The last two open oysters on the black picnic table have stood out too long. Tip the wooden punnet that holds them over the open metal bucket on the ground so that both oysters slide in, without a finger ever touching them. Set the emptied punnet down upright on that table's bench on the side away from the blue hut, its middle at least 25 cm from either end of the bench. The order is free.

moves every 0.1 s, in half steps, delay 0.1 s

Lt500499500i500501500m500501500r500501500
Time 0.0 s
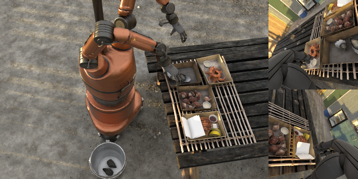C558 R556824476499600500580501441081t513490603i518589604m503590605r489590602e467742484 L573840567500600500419500559081t513510603i518411604m503411605r489410602e504741603

R494500483500504500500 L506498499503500495500t500489501i500512501m500512500r500512500
R487500454500512500500 L515498494508498490500t500488501i500514501r500512500
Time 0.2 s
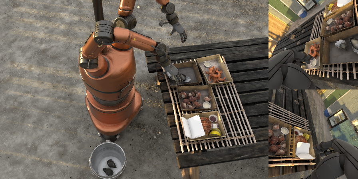C558 R556824475499600500580501440081t513490603i518589604m503590605r489590602e467742484 L574840567501600501419500559080t513507604i518415605m503414605r489414602e504741603

R476498428500518500500 L524496490513498485500t500486500i500513500m500512500r500511500
R470498411500522500500 L532496488513498478500t500498500i500501500m500501500r500506500
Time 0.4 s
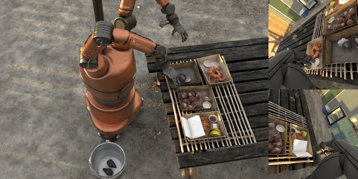C558 R554824467499600500575501434081t513490603i518589604m503590605r489590602e465742482 L577840566506600505419502558061t513498604i518425605m503423605r489422602e505740602

R462500404500524500500 L534498488513502478500t500489500i500505500m500504500r500507500
R456500402500524500500 L534498488512504481500t500496500i500503500m500505500
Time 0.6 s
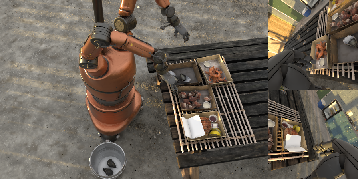C558 R548824453499600501567501426081t513490603i518589604m503590605r489590602e463742480 L582840565516598511420507559054t513493605i518427605m503425605r490427602e508741601

R449500401500526500500 L528500489508506484500m500505500
R443500403500526500500 L520500489505508488500t500495500i500503500m500502500
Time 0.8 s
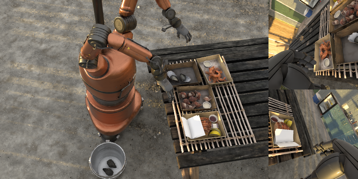C558 R543824442499600501560501420081t513490603i518589604m503590605r489590602e460742477 L585840563522597514422509562051t513492604i518429605m503428605r490429602e510741599

R438500406500526500500 L513502493504508491500t500501500i500501500m500502500
R435498409500526500500 L507504496502508493500t500501500
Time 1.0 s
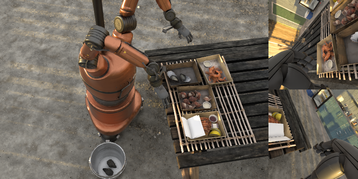C558 R538824434500600501553501416081t513490603i518589604m503590605r489590602e457742475 L586840563525596514424510564048t513490605i518430605m503428605r490429602e512741597

R432498414498526500500 L505504495501508496500i500499500
R428498417498526500500 L503506495501510498500
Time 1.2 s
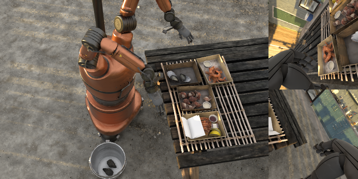C558 R528824422500600501542501409081t513490603i518589604m503590605r489590602e454742473 L587841562527595514426512567049t513491605i518430605m503429605r490429602e513741596

R423500420500526500500 L499508496501510498500
R418500423500526500500 L497508495500510498500
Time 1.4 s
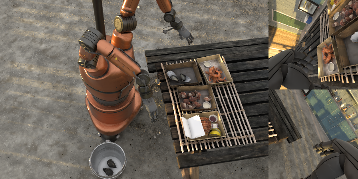C558 R519824413500600501533501406081t513490603i518589604m503590605r489590602e451742472 L587842562529595513429512570050t513492605i518429605m503429605r490429602e514741595

R415500428500526500500 L495510495500510500500
R412498433500526500500 L493512496498510500500e512498481
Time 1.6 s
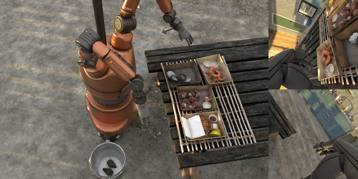C558 R512824408500600501526501403081t513490603i518589604m503590605r489590602e448742470 L587843561529595512431512572050t513492605i518429605m503429605r490429602e515741594

R409498438500526500500 L492514494498512500500e513500478
R406500443500526500500 L490516492499514502500
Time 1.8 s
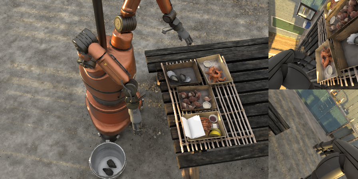C558 R502824401500600501516501401081t513490603i518589604m503590605r489590602e444742470 L586844560529595510435512575050t513492604i518429605m503429605r490429602e516741591

R401500448500526502500 L489520497497514503500
R400498452500526500500 L490522494495516503500
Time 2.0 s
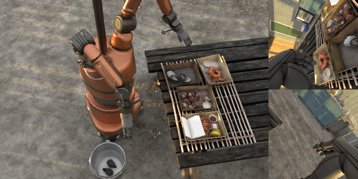C558 R491824395500600501506501400081t513490603i518589604m503590605r489590602e441742469 L585846560529595507438513578050t513492604i518429605m503429605r490429602e518741589

R399500457498526500500 L490528492493518504500
R396500461498526500500 L487534491489522505500
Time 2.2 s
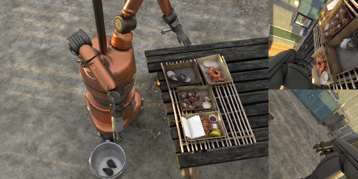C558 R480824390500600501496501400081t513490603i518589604m503590605r489590602e437742469 L584849559528596503444514581050t513492604i518429605m503429605r490429602e522742586

R394500468500526500500 L487540491487524507500
R393500473500526500500 L488544493488526509500
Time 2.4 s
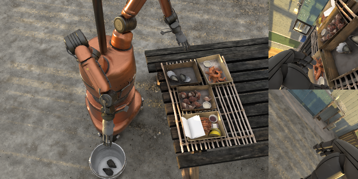C558 R468824386500600501486501401081t513490603i518589604m503590605r489590602e434742469 L582854557525597496451517586050t513492604i518429605m503429605r490429602e528745582

R392500477500526502500 L488546493488528509500
R389498484500526500500 L490546492486528510500
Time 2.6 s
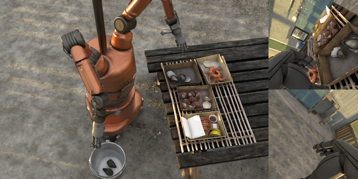C558 R456824383500600501476501403081t513490603i518589604m503590605r489590602e431742470 L581859556521597489460519590050t513492604i518429605m503429605r490429602e535749578

R390498490500526500500 L492542494486524510500
R392500495500526500500 L492538494487522507500
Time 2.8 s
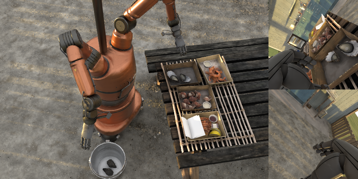C558 R444824382500600501466501406081t513490603i518589604m503590605r489590602e427742471 L580864555516597482468523592050t513492604i518429605m503429605r490429602e542754576

R399500500500524500500 L490532494489520507500e545546483
R410500503500520500500 L493528496492518508500
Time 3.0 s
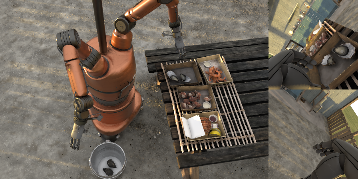C558 R430824382501600501456501410081t513490603i518589604m503590605r489590602e425742472 L579868554511596476476526593050t513492604i518429605m503429605r490429602e547759574

R425500506500516502500 L495522497493516506500
R440498506500514502500 L495518497493512504500
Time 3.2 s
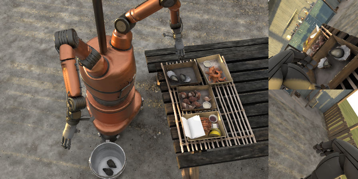C558 R424824383500600501452501412081t513490603i518589604m503590605r489590602e423742472 L578870554508596473480528594050t513492604i518429605m503429605r490429602e551763573

R460498506500510500500 L498512499495506503500
R482500502
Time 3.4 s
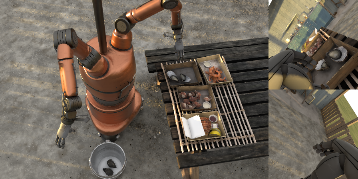C558 R419824383500600501448501414081t513490603i518589604m503590605r489590602e422742473 L578872553506596471482530594050t513492604i518429605m503429605r490429602e553766573

hold
L498498500
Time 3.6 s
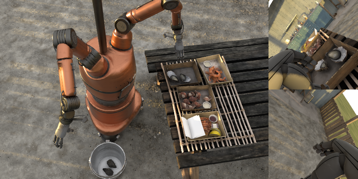C558 R419824383501600501448501415081t513490603i518589604m503590605r489590602e422742473 L578872553505595471482530594050t513492604i518429605m503429605r490429602e553766573

Lt500499500i500501500m500501500r500501500
L500508498t500495500i500505500m500505500r500505500
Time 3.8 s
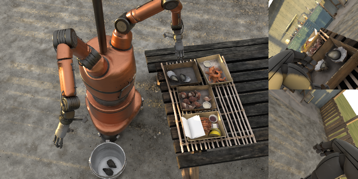C558 R419824383500600501448501415081t513490603i518589604m503590605r489590602e422742473 L578872553506595471482530594050t513492604i518429605m503430605r490429602e553765573

L502522493
L503534489t500495500i500505500m500505500r500505500
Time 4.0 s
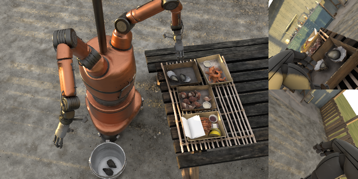C558 R419824383500600501448501415081t513490603i518589604m503590605r489590602e422742473 L578874553506596471482530594043t513488605i518433605m504433605r490433602e554767572

L501540487t500496500i500505500m500505500r500505500
L501544487502500500500t500496500i500505500m500505500r500505500
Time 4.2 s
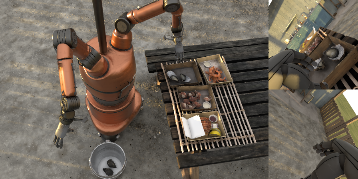C558 R419824383500600501448501415081t513490603i518589604m503590605r489590602e422742473 L578879551505596471482530594038t513486605i518436605m504436605r490435602e557771571

L503544487t500496500i500505500m500505500r500505500
L501542487t500496500i500505500m500505500r500505500
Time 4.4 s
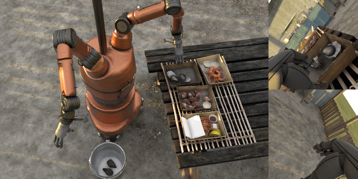C558 R419824383500600501448501415081t513490603i518589604m503590605r489590602e422742473 L579885549505596472482529594031t513483605i518440605m504440605r490439602e559775570

L502536489t500496500i500505500m500505500r500505500
L501530494t500496500i500505500m500505500r500505500
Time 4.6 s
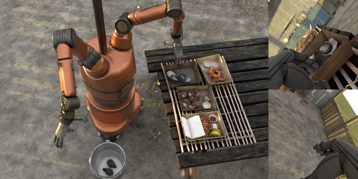C558 R419824383500600501448501415081t513490603i518589604m503590605r489590602e422742473 L579889548505596472482529594025t513481605i518443605m504443605r490443602e561779569

L501524494t500496500i500506500m500506500r500505500
L501516496t500495500i500506500m500506500r500505500
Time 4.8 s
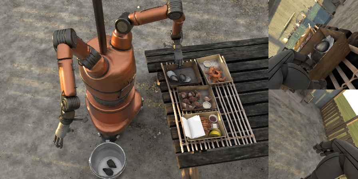C558 R419824383500600501448501415081t513490603i518589604m503590605r489590602e422742473 L579891548506596472482529594019t513478605i518447606m504447606r490446602e562782569

L500506498t500495500i500506500m500506500r500505500
Lt500495500i500506500m500506500r500505500
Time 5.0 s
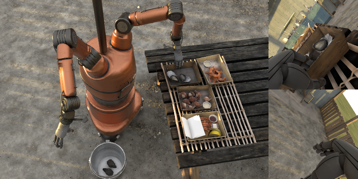C558 R419824383500600501448501415081t513490603i518589604m503590605r489590602e422742473 L579892548506596472482529594014t513476605i518449606m504449606r490448602e563783568

Lt500495500i500506500m500506500r500505500
Lt499495500i500506500m500506500r500505500
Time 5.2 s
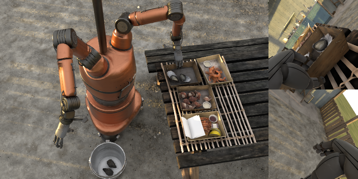C558 R419824383500600501448501415081t513490603i518589604m503590605r489590602e422742473 L579892547506596472482529594008t513473605i518453606m504453606r490451602e562783568

Lt499495500i500506500m500501500r500506500
Lt500495500m500499499r500505500
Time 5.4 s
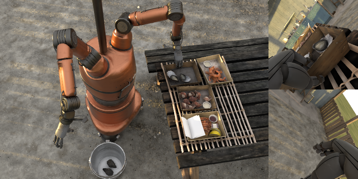C558 R419824383500600501448501415081t513490603i518589604m503590605r489590602e422742473 L579891547506596472482529594002t512470605i518456606m504455606r489455603e562783568

Lt500494500
Lt501493498i500506498m500503499r500506500
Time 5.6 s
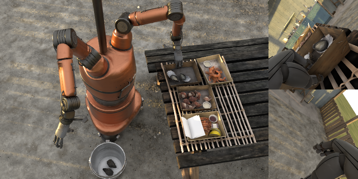C558 R419824383500600501448501415081t513490603i518589604m503590605r489590602e422742473 L579891547506596472482529594001t512469605i518457606m504454605r489456603e562783568

Lt502481492i499513495m500507498r500503498
Lt504471484i498519491m500510496r501506497
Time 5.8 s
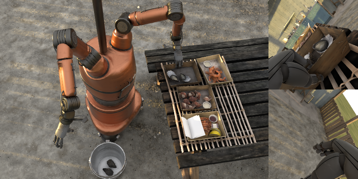C558 R419824383500600501448501415081t513490603i518589604m503590605r489590602e422742473 L579891548506596472482529594000t513469605i521459605m503458604r489458603e562782568

Lt504468482i496519490r502507497
Lr501505498
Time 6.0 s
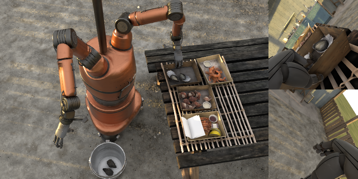C558 R419824383500600501448501415081t513490603i518589604m503590605r489590602e422742473 L579892548506596472482529594000t513468604i518459605m502458604r489458603e562783568

L500490500498500499500t504469483
L500474500494500499500t504470483
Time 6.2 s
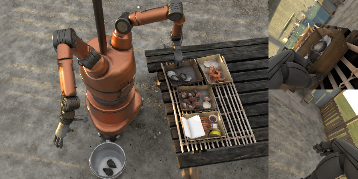C558 R419824383500600501448501415081t513490603i518589604m503590605r489590602e422742473 L579891547506596471482529594000t513467604i518458606m502458604r489459602e562782569

L498456500491500498500r501505498e487472505
L498442500489500498500
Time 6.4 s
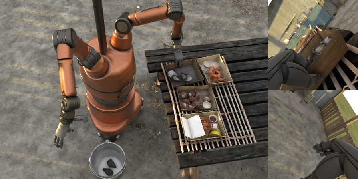C558 R419824383500600501448501415081t513490603i518589604m503590605r489590602e422742473 L579886547506595468482532593000t513467604i518457606m502458604r489459602e561779569

L500436498487500499500t503471484i498522489m502507496
L500432498487500497500
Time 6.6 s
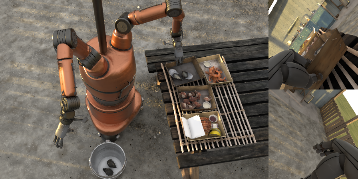C558 R419824383500600501448501415081t513490603i518589604m503590605r489590602e422742473 L579879547507593464482537591000t513467604i518457606m503458604r489460602e558774571

L500438500487500497500
L500446500489500498500
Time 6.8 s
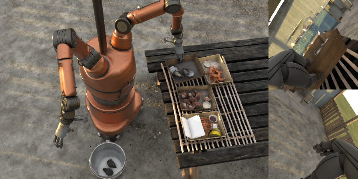C558 R419824383500600501448501415081t513490603i518589604m503590605r489590602e422742473 L579871547508591459483542589000t513467604i518457606m504458604r489460602e556770573

L500464500494500499500
L500484500496500499500
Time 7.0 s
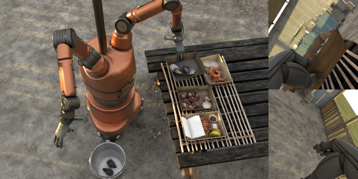C558 R419824383500600501448501415081t513490603i518589604m503590605r489590602e422742473 L579868547508590458483543589000t513467604i518457606m504458604r489460602e553767575

hold
hold
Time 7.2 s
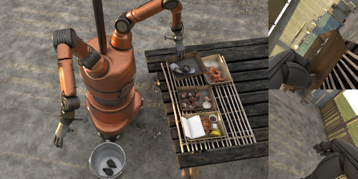C558 R419824383500600501448501415081t513490603i518589604m503590605r489590602e422742473 L579868547509590457483544588000t513467604i518457606m504458604r489460602e553767575

L482494478498508500500
L464490453500518498500
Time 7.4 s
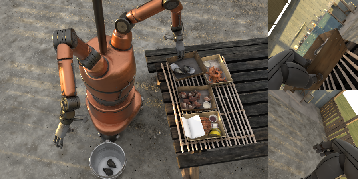C558 R419824383500600501448501415081t513490603i518589604m503590605r489590602e422742473 L578867545507590457485544589000t513467604i517457606m504458604r489460602e553766574

L452486438499524496500
L443484427500528498500e483482463
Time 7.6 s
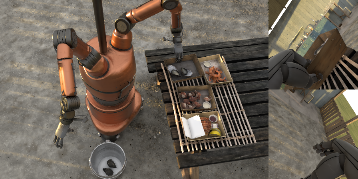C558 R419824383500600501448501415081t513490603i518589604m503590605r489590602e422742473 L572866538505590456494544590000t513467604i517457606m504458604r489460602e552764572

L438484420500532498500
L435488419500532498500
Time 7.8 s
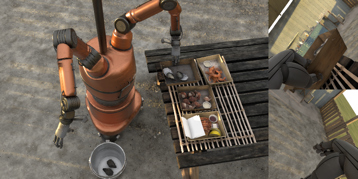C558 R419824383500600501448501415081t513490603i518589604m503590605r489590602e422742473 L565865529500590456505544590000t513467604i517457606m504458604r489460602e549762567

L433490418498532499500
L431492418498534499500
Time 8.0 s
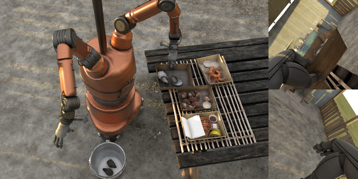C558 R419824383500600501448501415081t513490603i518589604m503590605r489590602e422742473 L556864517494590456519544588000t513467604i517457606m504458604r489460602e548761563

L431494420498534499500
L431498420498532499500t501471484r501505498e484500444
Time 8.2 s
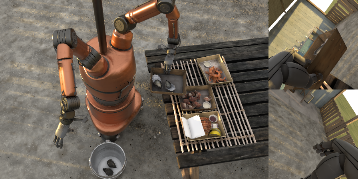C558 R419824383500600501448501415081t513490603i518589604m503590605r489590602e422742473 L548863509489590457531544584000t513467604i517457606m504458604r489460602e546761558

L429502420498532500500
L427506421500530500500
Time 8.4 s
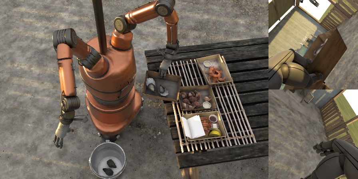C558 R419824383500600501448501415081t513490603i518589604m503590605r489590602e422742473 L540864500483590459541544580000t513467604i517457606m504458604r489460603e544761551

L428510423500530498500
L426514425498530499500
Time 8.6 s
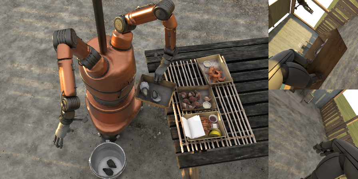C558 R419824383500600501448501415081t513490603i518589604m503590605r489590602e422742473 L534865493481590461548543576000t513467604i517457606m504458604r489461602e542762544

L425518428498528500500
L423524430498526500500e477528429
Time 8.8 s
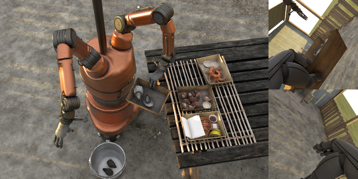C558 R419824383500600501448501415081t513490603i518589604m503590605r489590602e422742473 L523868483475590464558544569000t513467604i517457606m504458604r489461603e540765537

L424528432498526500500
L422532434498524500500
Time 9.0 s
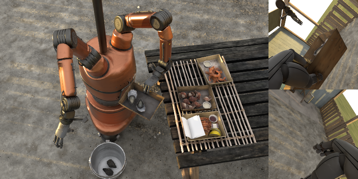C558 R419824383500600501448501415081t513490603i518589604m503590605r489590602e422741473 L517871477473590465563544564000t513467604i517457606m504458604r489460603e537769529

L423538438500522500500m500506497r502506497
L424540442500522500500
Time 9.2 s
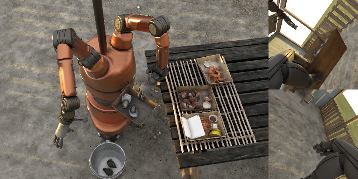C558 R419824383500600501448501415081t513490603i518589604m503590605r489590602e422742473 L506876468469590469570544557000t513467604i517457606m504458604r489461602e534774522

L428542448498520500500
L433542454498516500500
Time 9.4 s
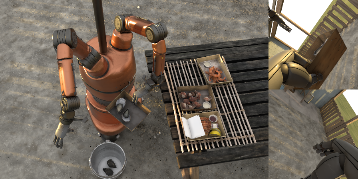C558 R419824383500600501448501415081t513490603i518589604m503590605r489590602e422742473 L500880464467590471573544553000t513467604i517457606m503458604r490461602e531779515

L442536463498512500500
L450532471498510500500
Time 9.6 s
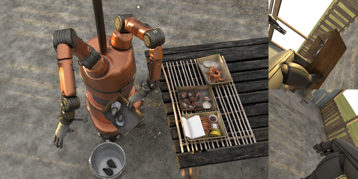C558 R419824383500600501448501415081t513490603i518589604m503590605r489590602e422742473 L493884460466590472576544549000t513467604i517457606m503458604r490461602e528784511

L459526477500508500500
L471520484500506500500
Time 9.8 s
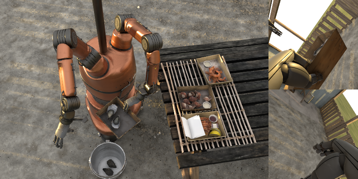C558 R419824383500600501448501415081t513490603i518589604m503590605r489590602e422742473 L489888457465590473577543546000t513467604i517457606m503458604r490461602e526788508

L484510492
hold
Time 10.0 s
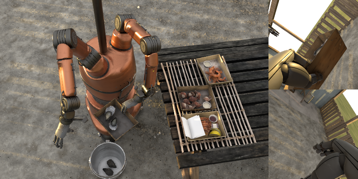C558 R419824383500600501448501415081t513490603i518589604m503590605r489590602e422742473 L487889456465590474578543545000t513467604i517457606m503458604r490461602e525789506

hold
hold
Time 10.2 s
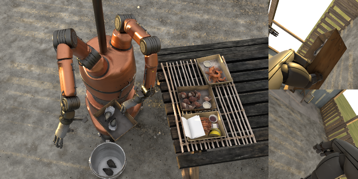C558 R419824383500600501448501415081t513490603i518589604m503590605r489590602e422742473 L487889456465590474578544545000t513467604i517457606m503458604r490461602e525789506

hold
L500500500
R500508502e500510500 L500508500t500471485r501505497e495510497
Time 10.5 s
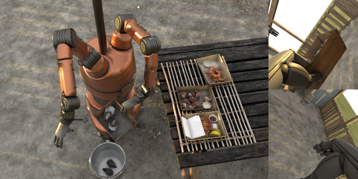C558 R419824383500600501448501415081t513490603i518589604m503590605r489590602e422742473 L487889456465590474578544545000t513467604i517457606m503458604r490461602e525790506

R500522502e500524500 L500522502e495524497
R498538500e502536500 L500536502e500538498
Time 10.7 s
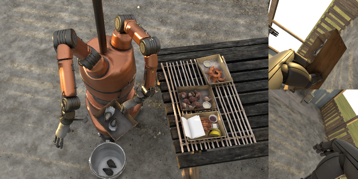C558 R419827383500600501448501415081t513490603i518589604m503590605r489590602e422744473 L487892456465590474578544545000t513467604i517457606m503459604r490461602e524792506

R500548500e503542495 L500546500e501548498
R500548500e503542495 L500548500e501550498
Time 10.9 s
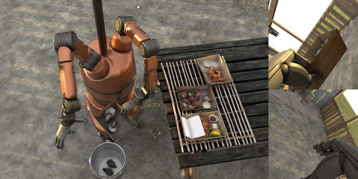C558 R419832383500600501448501414081t513490603i518589604m503590605r489590602e423748472 L487897456465590474578544545000t513467604i517457606m503459604r490461602e524797506

R498540500e502540500 L500540500e502542500
R500538502e500540500 L500536502e502540501
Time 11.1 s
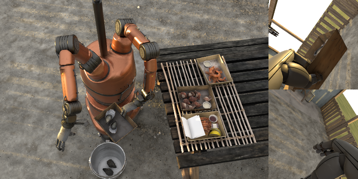C558 R419837383500600501448501415081t513490603i518589604m503590605r489590602e423753472 L487902456465590474578544545000t513467604i517457606m503459604r490461602e524802505

R500538502e498540500 L500536502e502540501
R498538500e498540500 L500538500e500540500
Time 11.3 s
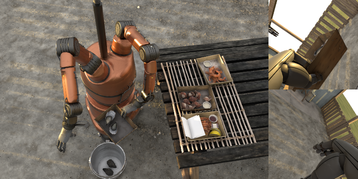C558 R419842383500600501448501414081t513490603i518589604m503590605r489590602e423757472 L487907456465590474578544545000t513467604i517457606m503459604r490461602e524807506

R498536500e500540500 L500538500e500540500
R498530500e497538503 L498530500e500534502
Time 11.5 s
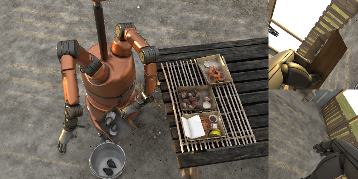C558 R419846383500600501448501415081t513490603i518589604m503590605r489590602e423762472 L487911456465590474578544545000t513467604i517457606m503459604r490461602e524811505

R500516500e493530506 L500514500e501520504
hold
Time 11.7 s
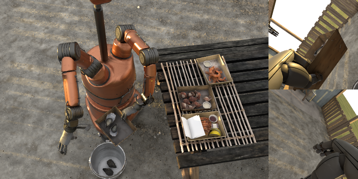C558 R419848383500600501448501415081t513490603i518589604m503590605r489590602e422766473 L487913456465590474578544545000t513468604i517457606m503459604r490461602e524814506

hold
L499500502
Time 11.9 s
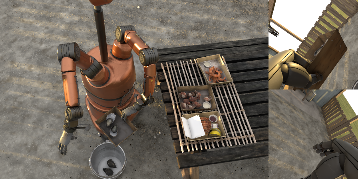C558 R419848383501600501448501414081t513490603i518589604m503590605r489590602e422766473 L487913456465590474578544545000t513468604i517457606m503459604r490461602e524813506

hold
hold
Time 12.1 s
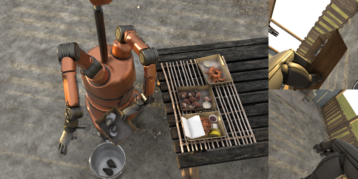C558 R419848383500600501448501414081t513490603i518589604m503590605r489590602e422766473 L487913456465590474578544545000t513468604i517457606m503459604r490461602e524813506

L504512501499500496500
L508532500498502490500
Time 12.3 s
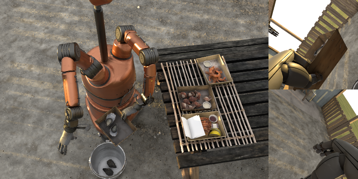C558 R419848383500600501448501415081t513490603i518589604m503590605r489590602e422766473 L487914456466590474578543545000t513468604i517457606m503459604r490461602e524814506

L512548497498502482500
L515558494496502476500
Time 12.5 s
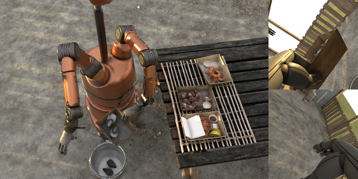C558 R419848383500600501448501415081t513490603i518589604m503590605r489590602e422766473 L489920455472592473581538544000t513468604i517457606m503459604r490461602e523817504

L514562490496506474500
L513562485495508472500
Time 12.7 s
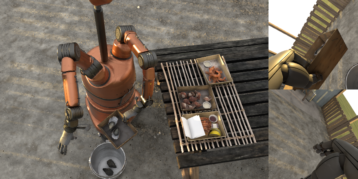C558 R419848383500600501448501415081t513490603i518589604m503590605r489590602e422766473 L491927454481594473586530542000t513468604i517457606m503459604r490461602e521821503

L509558479493510473500
L506556474493512473500
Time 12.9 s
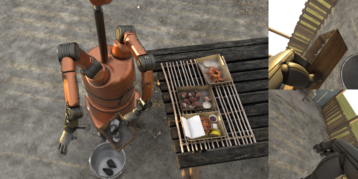C558 R419848383500600501448501415081t513490603i518589604m503590605r489590602e422766473 L492934452490595471590521538000t513468604i517457606m503459604r490460602e519825500

L503552470493514471500
L500548467493516471500
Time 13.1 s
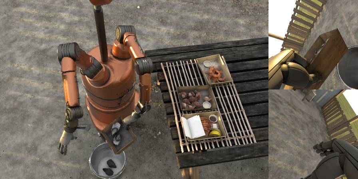C558 R419848383500600501448501415081t513490603i518589604m503590605r489590602e422766473 L493940448499595469594512532000t512468604i517457606m503458604r490460602e515829498

L495544464491518473500
L493540463490518474500
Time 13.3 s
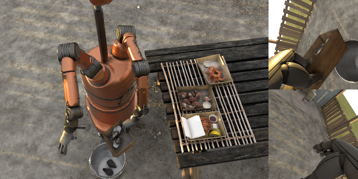C558 R419848383500600501448501415081t513490603i518589604m503590605r489590602e422766473 L493945444506594466597502525000t512468604i517457606m503458604r490460602e510833496

L491536463488520474500
L487534462488520474500
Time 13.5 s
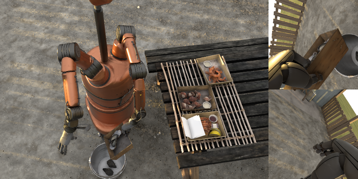C558 R419848383500600501448501415081t513490603i518589604m503590605r489590602e422766473 L492950439515591460598491516000t512468604i517458606m503458605r489460603e506838495

L482530461488522474500
L482526461486522475500
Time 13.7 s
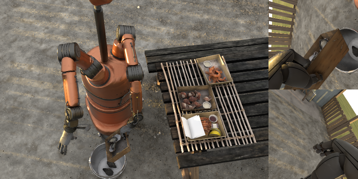C558 R419848383500600501448501415081t513490603i518589604m503590605r489590602e422766473 L490953435519588456598484510000t512468604i517458606m503458605r489460603e501842494

L481524465484522477500
L477522466485522479500
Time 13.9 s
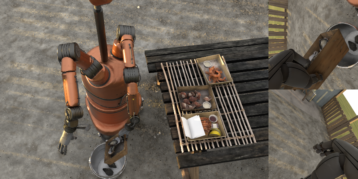C558 R419848383500600501448501415081t513490603i518589604m503590605r489590602e422766473 L489955431523583450597475503000t512468604i517458606m503458605r489460603e497846494

L476518469485524479500
L476516471483524480500
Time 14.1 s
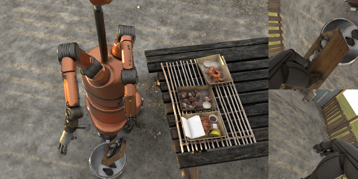C558 R419848383500600501448501415081t513490603i518589604m503590605r489590602e422766473 L486958427524578443594467495000t512468604i517458606m503458605r489459603e493850494

L477514473481524482500
L476512477481524482500
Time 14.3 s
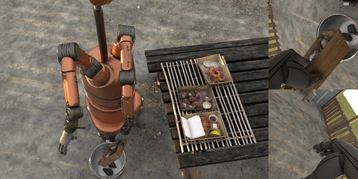C558 R419848383500600501448501415081t513490603i518589604m503590605r489590602e422766473 L483959424524572435591460489000t512468604i517458606m503458605r489459603e491854495

L475508481481524482500
L475506483480524484500t501471484i498520490
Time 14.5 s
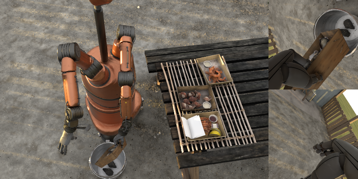C558 R419848383500600501448501415081t513490603i518589604m503590605r489590602e422766473 L481960421523566428586452484000t512468604i517458606m503458605r489459603e489856495

L478504487480522486500
L483504490483518488500
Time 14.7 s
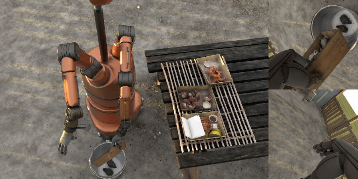C558 R419848383500600501448501415081t513490603i518589604m503590605r489590602e422766473 L477961419519558421581445480000t512468604i518458605m503458605r489459603e490858495

L486502493486516491500
L486500495486516493500
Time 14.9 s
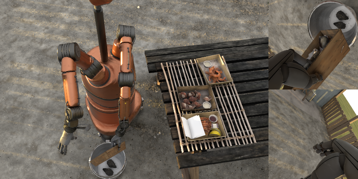C558 R419848383500600501448501415081t513490603i518589604m503590605r489590602e422766473 L476961418517554418579442478000t512468604i518458605m503458605r489459603e490859496

L487498497486516493500
L487500499486514493500
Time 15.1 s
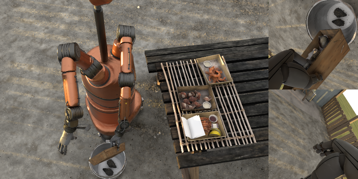C558 R419848383500600501448501415081t513490603i518589604m503590605r489590602e422766473 L475961418514549414575439477000t512468604i518458605m503458605r489459603e491860496

L487498499486514493500
L490498500484514494500
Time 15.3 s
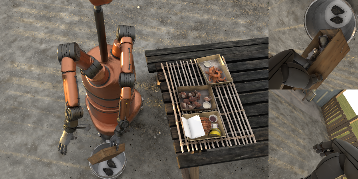C558 R419848383500600501448501415081t513490603i518589604m503590605r489590602e422766473 L473961418510544411573435476000t512468604i518458605m503458605r489459603e491861496

L490496502484514494500
L491496504484514494500
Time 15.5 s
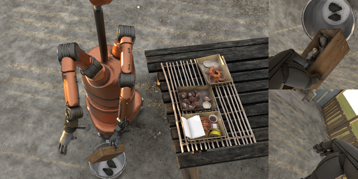C558 R419848383500600501448501415081t513490603i518589604m503590605r489590602e422766473 L472960418506537407569431477000t512468604i518458605m503458605r489459603e490861496

L489494505482516494500i498518490r502508495
L489494507482516494500
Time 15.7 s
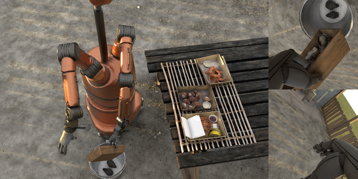C558 R419848383500600501448501415081t513490603i518589604m503590605r489590602e422766473 L471960418502532405567429477000t512468604i518458605m503458605r490459603e489861496

L490494511480518495500
L491490513478518495500t501472485r501507496
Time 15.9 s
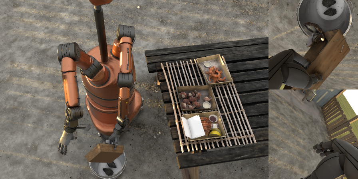C558 R419848383500600501448501415081t513490603i518589604m503590605r489590602e422766473 L469959419496525403563426478000t512467604i518457605m503458605r490459602e488861496

L494490516478516495500
L496488515478514495500
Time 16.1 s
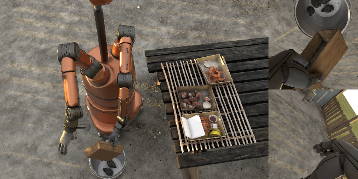C558 R419848383500600501448501415081t513490603i518589604m503590605r489590602e422766473 L468957421490517402561423480000t512467604i518458605m503458605r490459602e488861496

L498488517478514495500
L498486519479514497500
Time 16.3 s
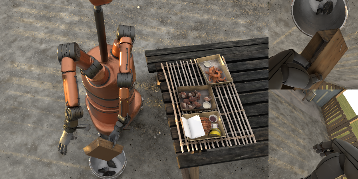C558 R419848383500600501448501415081t513490603i518589604m503590605r489590602e422766473 L468955423484508402558420484000t512467604i518458605m503458605r490460602e488861496

L498486519481512498500e498498500
L498486519481510498500e496500501
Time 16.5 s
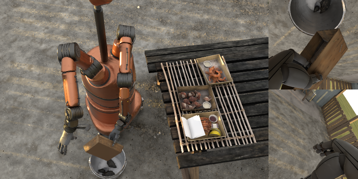C558 R419848383500600501448501415081t513490603i518589604m503590605r489590602e422766473 L468954424481502402557419487000t512467604i518458605m503458605r490460602e488861496

L499488521481508498500
L501488520484508500500
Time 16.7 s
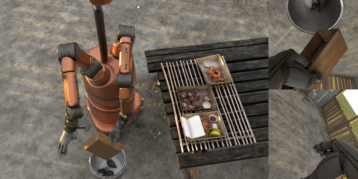C558 R419848383500600501448501415081t513490603i518589604m503590605r489590602e422766473 L468952427477494403556417492000t512467604i518458605m503458604r490460602e488861496

L500488518485508499500
L500486518485506499500
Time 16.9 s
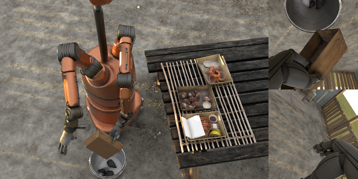C558 R419848383500600501448501415081t513490603i518589604m503590605r489590602e422766473 L467951429474489404555417495000t512467604i518458605m503458604r490460602e488861496

L502486518487504499500
L502486518488504501500t502472485i498520490m501507496r501505497
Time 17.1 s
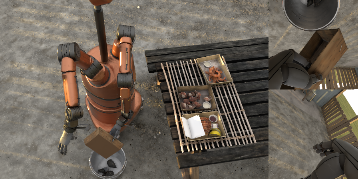C558 R419848383500600501448501415081t513490603i518589604m503590605r489590602e422766473 L468949431473486405555416497000t512467604i518458605m503458604r490460602e489861496

L502488516488504501500
L502490516490504500500
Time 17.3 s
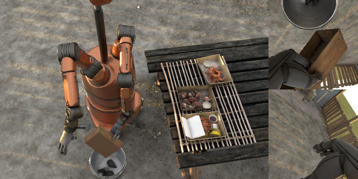C558 R419848383500600501448501415081t513490603i518589604m503590605r489590602e422766473 L468948433471481406555417500000t512467604i518458606m504458604r490460602e489861496

L501492512492502500500
hold
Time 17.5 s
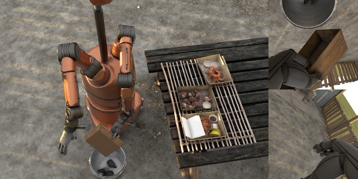C558 R419848383500600501448501415081t513490603i518589604m503590605r489590602e422766473 L468947434470478407555416502000t512467604i518458606m505458604r490460601e489861496

hold
L502496501502500501500
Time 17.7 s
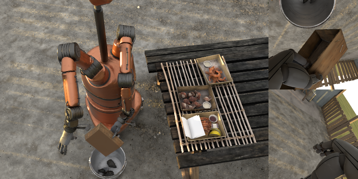C558 R419848383500600501448501415081t513490603i518589604m503590605r489590602e422766473 L468947434470478407555417502000t512467604i518458606m505458604r490460601e489861496

L510482506508498506500
L521464509513494511500
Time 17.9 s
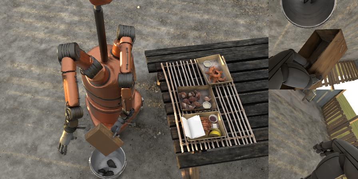C558 R419848383500600501448501415081t513490603i518589604m503590605r489590602e422766473 L470944435472481406558418500000t512467604i518458606m505458604r490460601e490858496

L530448513519490518500t502471485m499506496r501504498
L535438516522490522500
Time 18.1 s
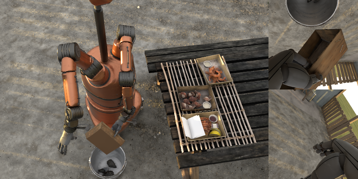C558 R419848383500600501448501415081t513490603i518589604m503590605r489590602e422766473 L472940436476485404562421497000t512467604i518458606m504458604r490460601e493851494

L540432519522488523500
L542430521523486525500
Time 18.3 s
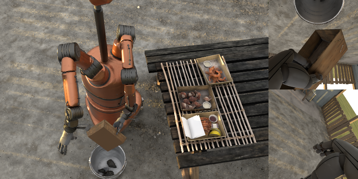C558 R419848383500600501448501415081t513490603i518589604m503590605r489590602e422766473 L477933438482492402569428494000t512467604i518458606m502458604r490460602e497842494

L543430523523486527500
L543430525523484525500
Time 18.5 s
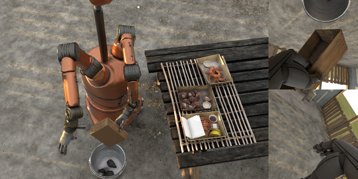C558 R419848383500600501448501415081t513490603i518589604m503590605r489590602e422766473 L482926441488499401576436492000t512467604i518458606m502458604r490460602e502833495

L545432526521484526500
L544434528521484526500
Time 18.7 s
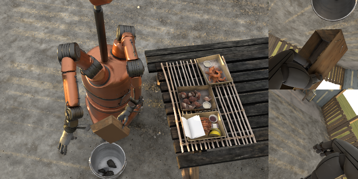C558 R419848383500600501448501415081t513490603i518589604m503590605r489590602e422766473 L487918444494506400583444492000t512467604i518458606m502458604r490460602e506824497

L544436528521482526500
L544436528519482526500
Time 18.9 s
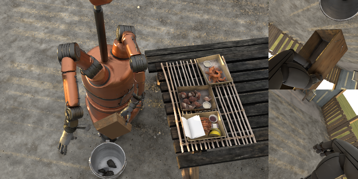C558 R419848383500600501448501415081t513490603i518589604m503590605r489590602e422766473 L492911447500514401588453494000t512467604i518458606m502458604r490460602e511815500

L546438530519482526500
L545440532519484526500
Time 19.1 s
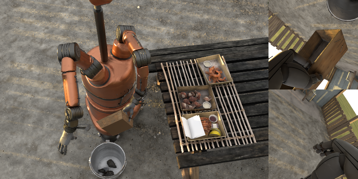C558 R419848383500600501448501415081t513490603i518589604m503590605r489590602e422766473 L499903452507524403594466498000t512467604i518458606m502458604r490459602e516808505

L543442535519484526500e527438545
L545446534519482526500
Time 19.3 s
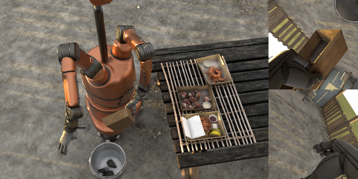C558 R419848383500600501448501415081t513490603i518589604m503590605r489590602e422766473 L503899455509530405596473501000t512467604i518458606m502458604r490459602e519801510

L543448535519480526500
L544448537517480527500m502507497r500503498
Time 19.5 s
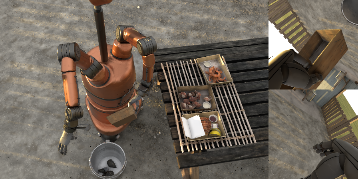C558 R419848383500600501448501415081t513490603i518589604m503590605r489590602e422766473 L508893459513538408598482507000t512467604i518458606m502458604r490459602e522794515

L545450541515482527500
L545452541515482527500
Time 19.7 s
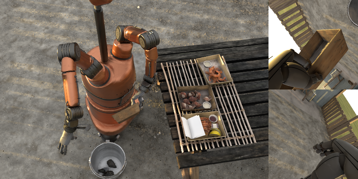C558 R419848383500600501448501415081t513490603i518589604m503590605r489590602e422766473 L513888463516544412599492513000t512467604i518458605m504458605r490459602e525789522

L545456543515480527500
L546456544515480527500
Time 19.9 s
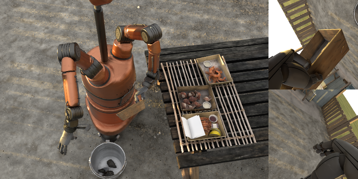C558 R419848383500600501448501415081t513490603i518589604m503590605r489590602e422766473 L519882470518553417597504523000t512467604i518458605m505458605r490458602e528784529

L546458546513480530500
L547460550513480530500e510470557
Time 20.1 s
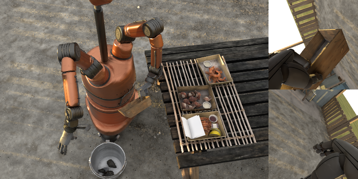C558 R419848383500600501448501415081t513490603i518589604m503590605r489590602e422766473 L523879474518558420595511529000t512467604i518458605m505458605r490458602e530780536

L548464552511478528500
L548464554509476527500
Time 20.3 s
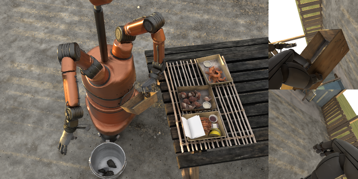C558 R419848383500600501448501415081t513490603i518589604m503590605r489590602e422766473 L528875479518563424591520537000t512467604i518458605m505458605r490458602e530777543

L549466558507476527500
L550470560507476527500
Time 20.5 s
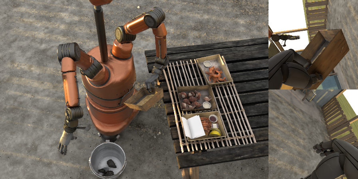C558 R419848383500600501448501415081t513490603i518589604m503590605r489590602e422766473 L534871486518567428584528546000t512467604i518458605m505458605r490458602e532775550

L550472562505476528500
L550474564502474526500
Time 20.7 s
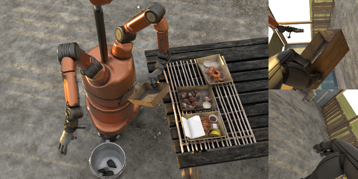C558 R419848383500600501448501415081t513490603i518589604m503590605r489590602e422766473 L541867495517571431574537557000t512467604i518458605m505458605r490458602e532773557

L551476568502474526500
L550478570500474527500
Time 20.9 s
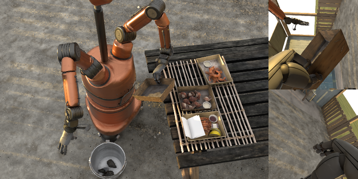C558 R419848383500600501448501415081t513490603i518589604m503590605r489590602e422766473 L545866501517573433566542562000t512467604i518458605m505458605r490458602e533772563

L550480572500472525500e498494544
L548482573499472523500
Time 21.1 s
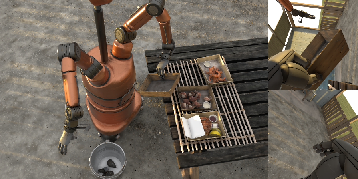C558 R419848383500600501448501415081t513490603i518589604m503590605r489590602e422766473 L552863511517574435551549570000t512467604i518458605m505458605r490458602e533771568

L547484575497470521500
L548488579497470521500
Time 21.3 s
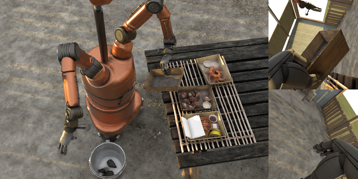C558 R419848383500600501448501415081t513490603i518589604m503590605r489590602e422766473 L556862517518575436542553574000t512467604i518458605m505458605r490458602e532771573

L546490579495470522500
L546492579495470520500
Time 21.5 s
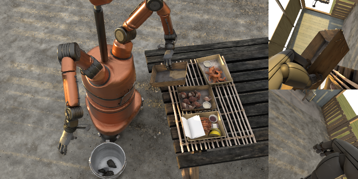C558 R419848383500600501448501415081t513490603i518589604m503590605r489590602e422766473 L561861526519575437528557577000t512467604i518458605m505458605r490458602e532771578

L545494582494468518500
L541496585494468518500
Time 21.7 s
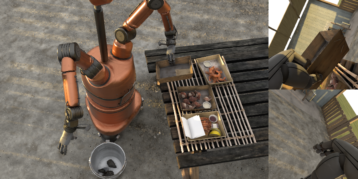C558 R419848383500600501448501415081t513490603i518589604m503590605r489590602e422766473 L567860538522575438511561578000t512467604i518458606m505458605r490459602e533771581

L539498585494468516500
L540500587494466516500e512510516
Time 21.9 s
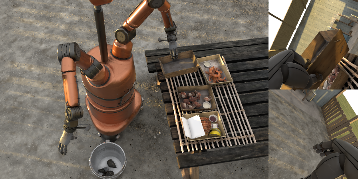C558 R419848383500600501448501415081t513490603i518589604m503590605r489590602e422766473 L572860547525575439497563577000t512467604i518458606m505458605r490459602e533772584

L538504588493466514500
L536506588493466512500
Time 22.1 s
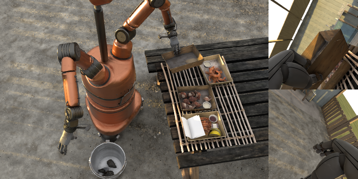C558 R419848383500600501448501415081t513490603i518589604m503590605r489590602e422766473 L576860557529575441484565574000t512467604i518458606m505458605r490459602e535774586

L532508589493466512500
L528510588493466512500
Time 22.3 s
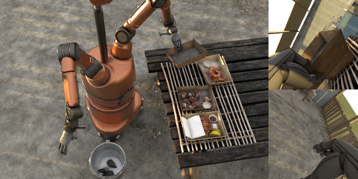C558 R419848383500600501448501415081t513490603i518589604m503590605r489590602e422766473 L579861565532575442474566571000t512467604i518458606m505458605r490459602e537776588

L526514588494464510500
L524516589494464510500t503471485i498519490m499508495r501503499
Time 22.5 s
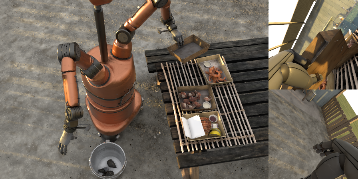C558 R419848383500600501448501415081t513490603i518589604m503590605r489590602e422766473 L582863577537575446459566563000t512467604i518458606m505458605r490459602e539778591

L519518588496464509500
L517524588496464509500
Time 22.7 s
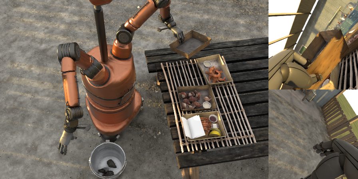C558 R419848383500600501448501415081t513490603i518589604m503590605r489590602e422766473 L584865585541576449451566558000t512467604i518458605m502458604r490459602e541781593

L517530586496464507500e529534518
L514536585498464509500e529538518
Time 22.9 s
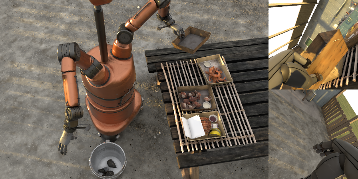C558 R419848383500600501448501415081t513490603i518589604m503590605r489590602e422766473 L587869597546576455439564547000t512467604i518458606m502459604r490459602e545785596

L512542582500464508500e528540520
L511550580502464508500
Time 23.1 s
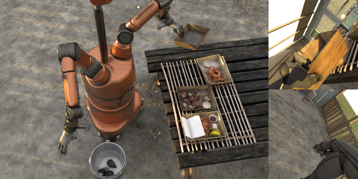C558 R419848383500600501448501415081t513490603i518589604m503590605r489590602e422766473 L588873604549577460433563540000t512467604i518458606m502459604r490459602e548789598

L510562576502464510500
L509572572503464512500
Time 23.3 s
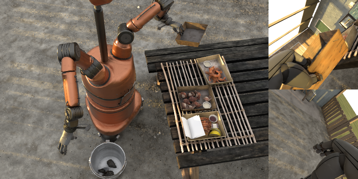C558 R419848383500600501448501415081t513490603i518589604m503590605r489590602e422766473 L589880613551580467426560531000t512467604i518458606m502459604r490459602e551794600

L507582564505466513500
L507588554507470513500
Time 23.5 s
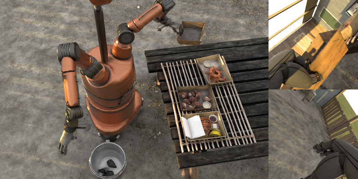C558 R419848383500600501448501415081t513490603i518589604m503590605r489590602e422766473 L590891622550583477418554520000t512467604i518458606m502459604r490459602e554801603

L508594543507472513500e532568505
L508598535508476515500
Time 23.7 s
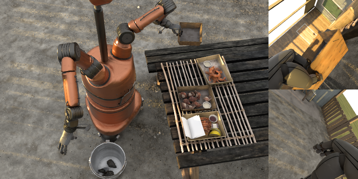C558 R419848383500600501448501415081t513490603i518589604m503590605r489590602e422766473 L591899626548586482415551514000t512467604i518458606m502459604r490459602e558809604

L506602525510480516500
L506604517510482514500
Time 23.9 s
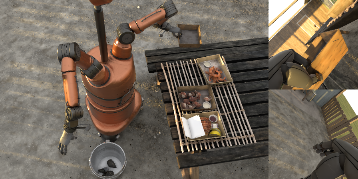C558 R419848383500600501448501415081t513490603i518589604m503590605r489590602e422766473 L591911629544589489411545509000t512467604i518458606m502459604r490459602e560817604

L507600511508484515500
L508592506508488515500e516566490
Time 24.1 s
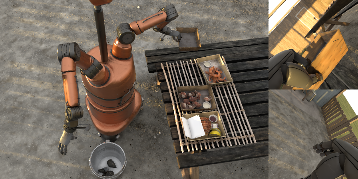C558 R419848383500600501448501415081t513490603i518589604m503590605r489590602e422766473 L592925631538592495408538504000t512467604i518458606m502459604r490459602e562825604

L507580502507490513500e513560487
L504564499507494511500e509548487
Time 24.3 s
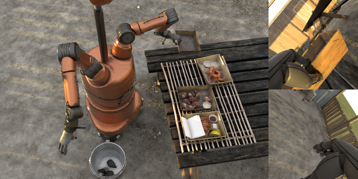C558 R419848383500600501448501415081t513490603i518589604m503590605r489590602e422766473 L593934631534594498406534502000t512467604i518458606m502459604r490459602e564832603

L502536500503496505500e504524493
Le501508498
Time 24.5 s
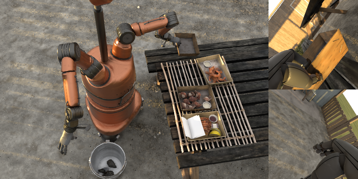C558 R419848383500600501448501415081t513490603i518589604m503590605r489590602e422766473 L593937631533595499405533501000t512467604i518458606m502459604r490459602e564835602

hold
hold
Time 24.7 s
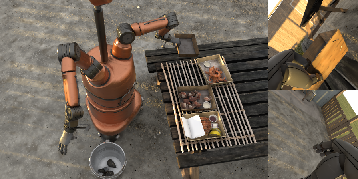C558 R419848383501600501448501415081t513490603i518589604m503590605r489590602e422765473 L593937631533595499406533501000t512467604i518458606m502459604r490459602e565835602

L500526500500500502500
L500552500501500504500
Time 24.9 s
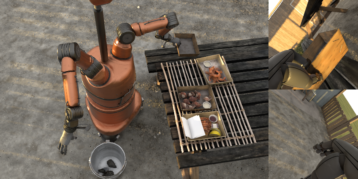C558 R419848383500600501448501415081t513490603i518589604m503590605r489590602e422765473 L593939631532595500405532501000t512467604i518458606m502459604r490459602e565837602

L498568500501500504500i498520490m503508495r500502499
L498572500
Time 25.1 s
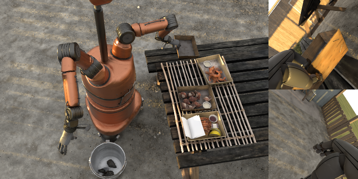C558 R419848383500600501448501415081t513490603i518589604m503590605r489590602e422765473 L593947631530595500405530501000t512467604i518458606m503458604r490459602e564843602

L498570500500500502500
L498566500m497506496
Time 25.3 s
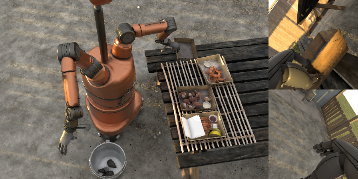C558 R419848383500600501448501415081t513490603i518589604m503590605r489590602e422765473 L593955631530596500404530501000t513467604i518458606m507458604r490459602e563851603

L500556500
L500548498
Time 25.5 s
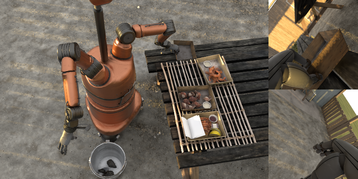C558 R419848383500600501448501415081t513490603i518589604m503590605r489590602e422765473 L593961631529596500404529501000t512467604i517458606m504458604r490459602e562857604

L498542500m500508495
L498534500
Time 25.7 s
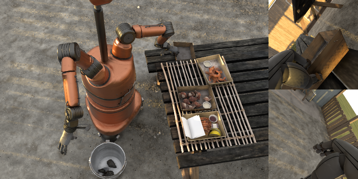C558 R419848383500600501448501415081t513490603i518589604m503590605r489590602e422765473 L593966631529596500404529502000t512467604i517458606m503458604r490459602e560861604

L500524500
L500518500
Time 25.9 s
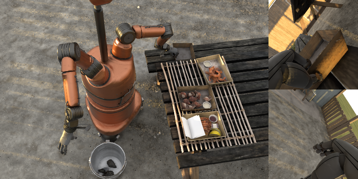C558 R419848383500600501448501415081t513490603i518589604m503590605r489590602e422765473 L593969631530596500404530502000t512467604i517458606m502458604r490459602e559864605

L500510500
hold
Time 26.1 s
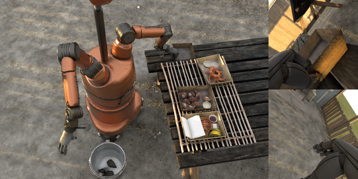C558 R419848383501600501448501415081t513490603i518589604m503590605r489590602e422765473 L593970631530595500405530502000t512467604i517458606m502458604r490459602e559865605

hold
Lt502478490i499515493m502506497r500502499
L500502500t500492497i500505498m501502499r500501500
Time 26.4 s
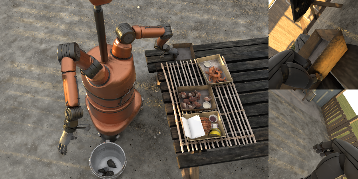C558 R419848383501600501448501415081t513490603i518589604m503590605r489590602e422765473 L593970631530595500405530502000t512467604i517458606m503458604r490459602e559865605

L500500500t500501500i500499500m499499500r500499500
L498498500t500503500i500497500m499497500r500496500e504500491
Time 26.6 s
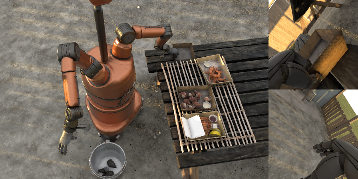C558 R419848383500600501448501415081t513490603i518589604m503590605r489590602e422765473 L593970631530596500405530501000t512469604i518457606m503457604r489458602e559865605

L496492499t500504500i500495500m499495500r500496500e505494495
L496482499t500516500i500480499m499485501r500482501e507484496
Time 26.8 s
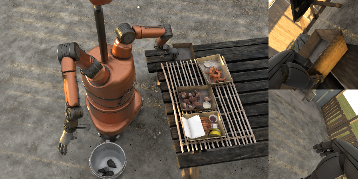C558 R419848383500600501448501415081t513490603i518589604m503590605r489590602e422766473 L592969631530596500404530501006t512472604i517453606m502454604r489455602e559864604

L492474502t501526500i500471499m500477501r500472500
L492470500t501533500i500469500m500466501r500466500
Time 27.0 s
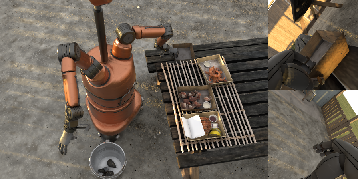C558 R419848383500600501448501415081t513490603i518589604m503590605r489590602e422766473 L592967631529596500404529501031t512484605i517438606m501442605r489441603e560862604

L492464500t501526499i500472499m500474502r499471500
L488458501t500516498m502479500r500482499
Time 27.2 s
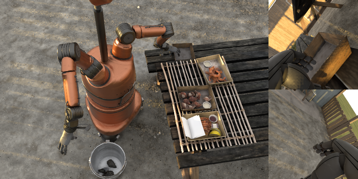C558 R419848383500600501448501415081t513490603i518589604m503590605r489590602e422766473 L591963631529596500404529502072t513504605i517418606m501421606r489419603e561858604

L488452501m502489499r501491499
L488446501r501496499
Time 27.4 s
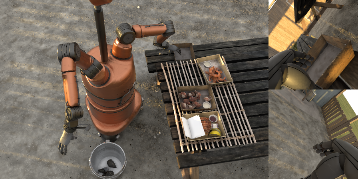C558 R419848383500600501448501415081t513490603i518589604m503590605r489590602e422766473 L589958631530596500404530501081t513510603i517411604m503413606r489412602e562854604

L490440500
L490438500
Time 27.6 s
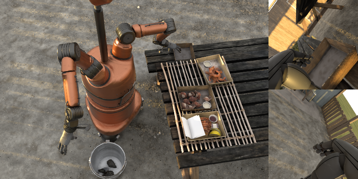C558 R419848383500600501448501415081t513490603i518589604m503590605r489590602e422766473 L588951631530596500404530501081t513510603i517411604m503411605r490410602e563848603

L492440500
L494444499
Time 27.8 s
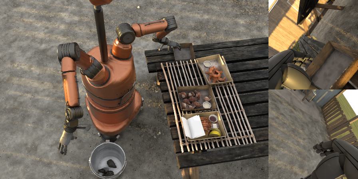C558 R419848383500600501448501415081t513490603i518589604m503590605r489590602e422766473 L587944631530596500404530501081t513511603i517411604m503410605r490410602e564841603

L494452501
L496458501e502464491
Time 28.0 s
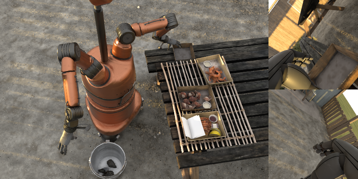C558 R419848383500600501448501415081t513490603i518589604m503590605r489590602e422766473 L586938631530596500404530501081t513511603i517411604m503410605r490410602e564836603

L498466500
L498474499
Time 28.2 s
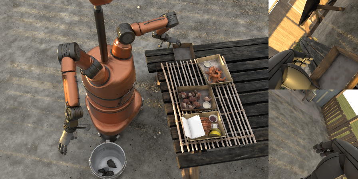C558 R419848383500600501448501415081t513490603i518589604m503590605r489590602e422766473 L586935631530596500404530501081t513511603i517411604m503410605r490410602e564833602

L498486500
hold
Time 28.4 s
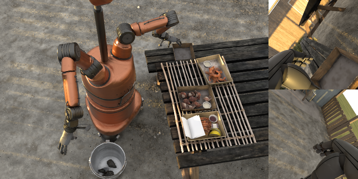C558 R419848383500600501448501415081t513490603i518589604m503590605r489590602e422766473 L586933631530596500404530501081t513511603i517411604m503410605r490410602e564831602

hold
hold
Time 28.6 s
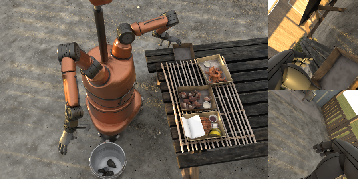C558 R419848383500600501448501415081t513490603i518589604m503590605r489590602e422766473 L586933631530596500404530501081t513511603i517411604m503410605r490410602e564831602

hold
hold
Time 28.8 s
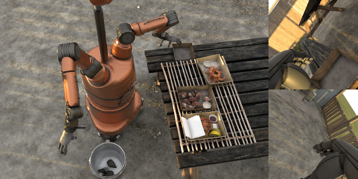C558 R419848383500600501448501415081t513490603i518589604m503590605r489590602e422766473 L586933631530596500404530501081t513511603i517411604m503410605r490410602e564831602

hold
hold
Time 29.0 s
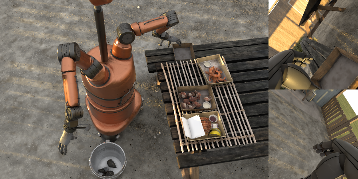C558 R419848383500600501448501415081t513490603i518589604m503590605r489590602e422766473 L586933631530596500404530501081t513511603i517411604m503410605r490410602e564831602

hold
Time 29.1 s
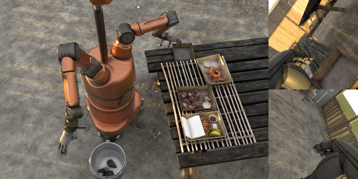C558 R419848383500600501448501415081t513490603i518589604m503590605r489590602e422766473 L586933631530596500404530501081t513511603i517411604m503410605r490410602e564831602

hold
hold
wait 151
done
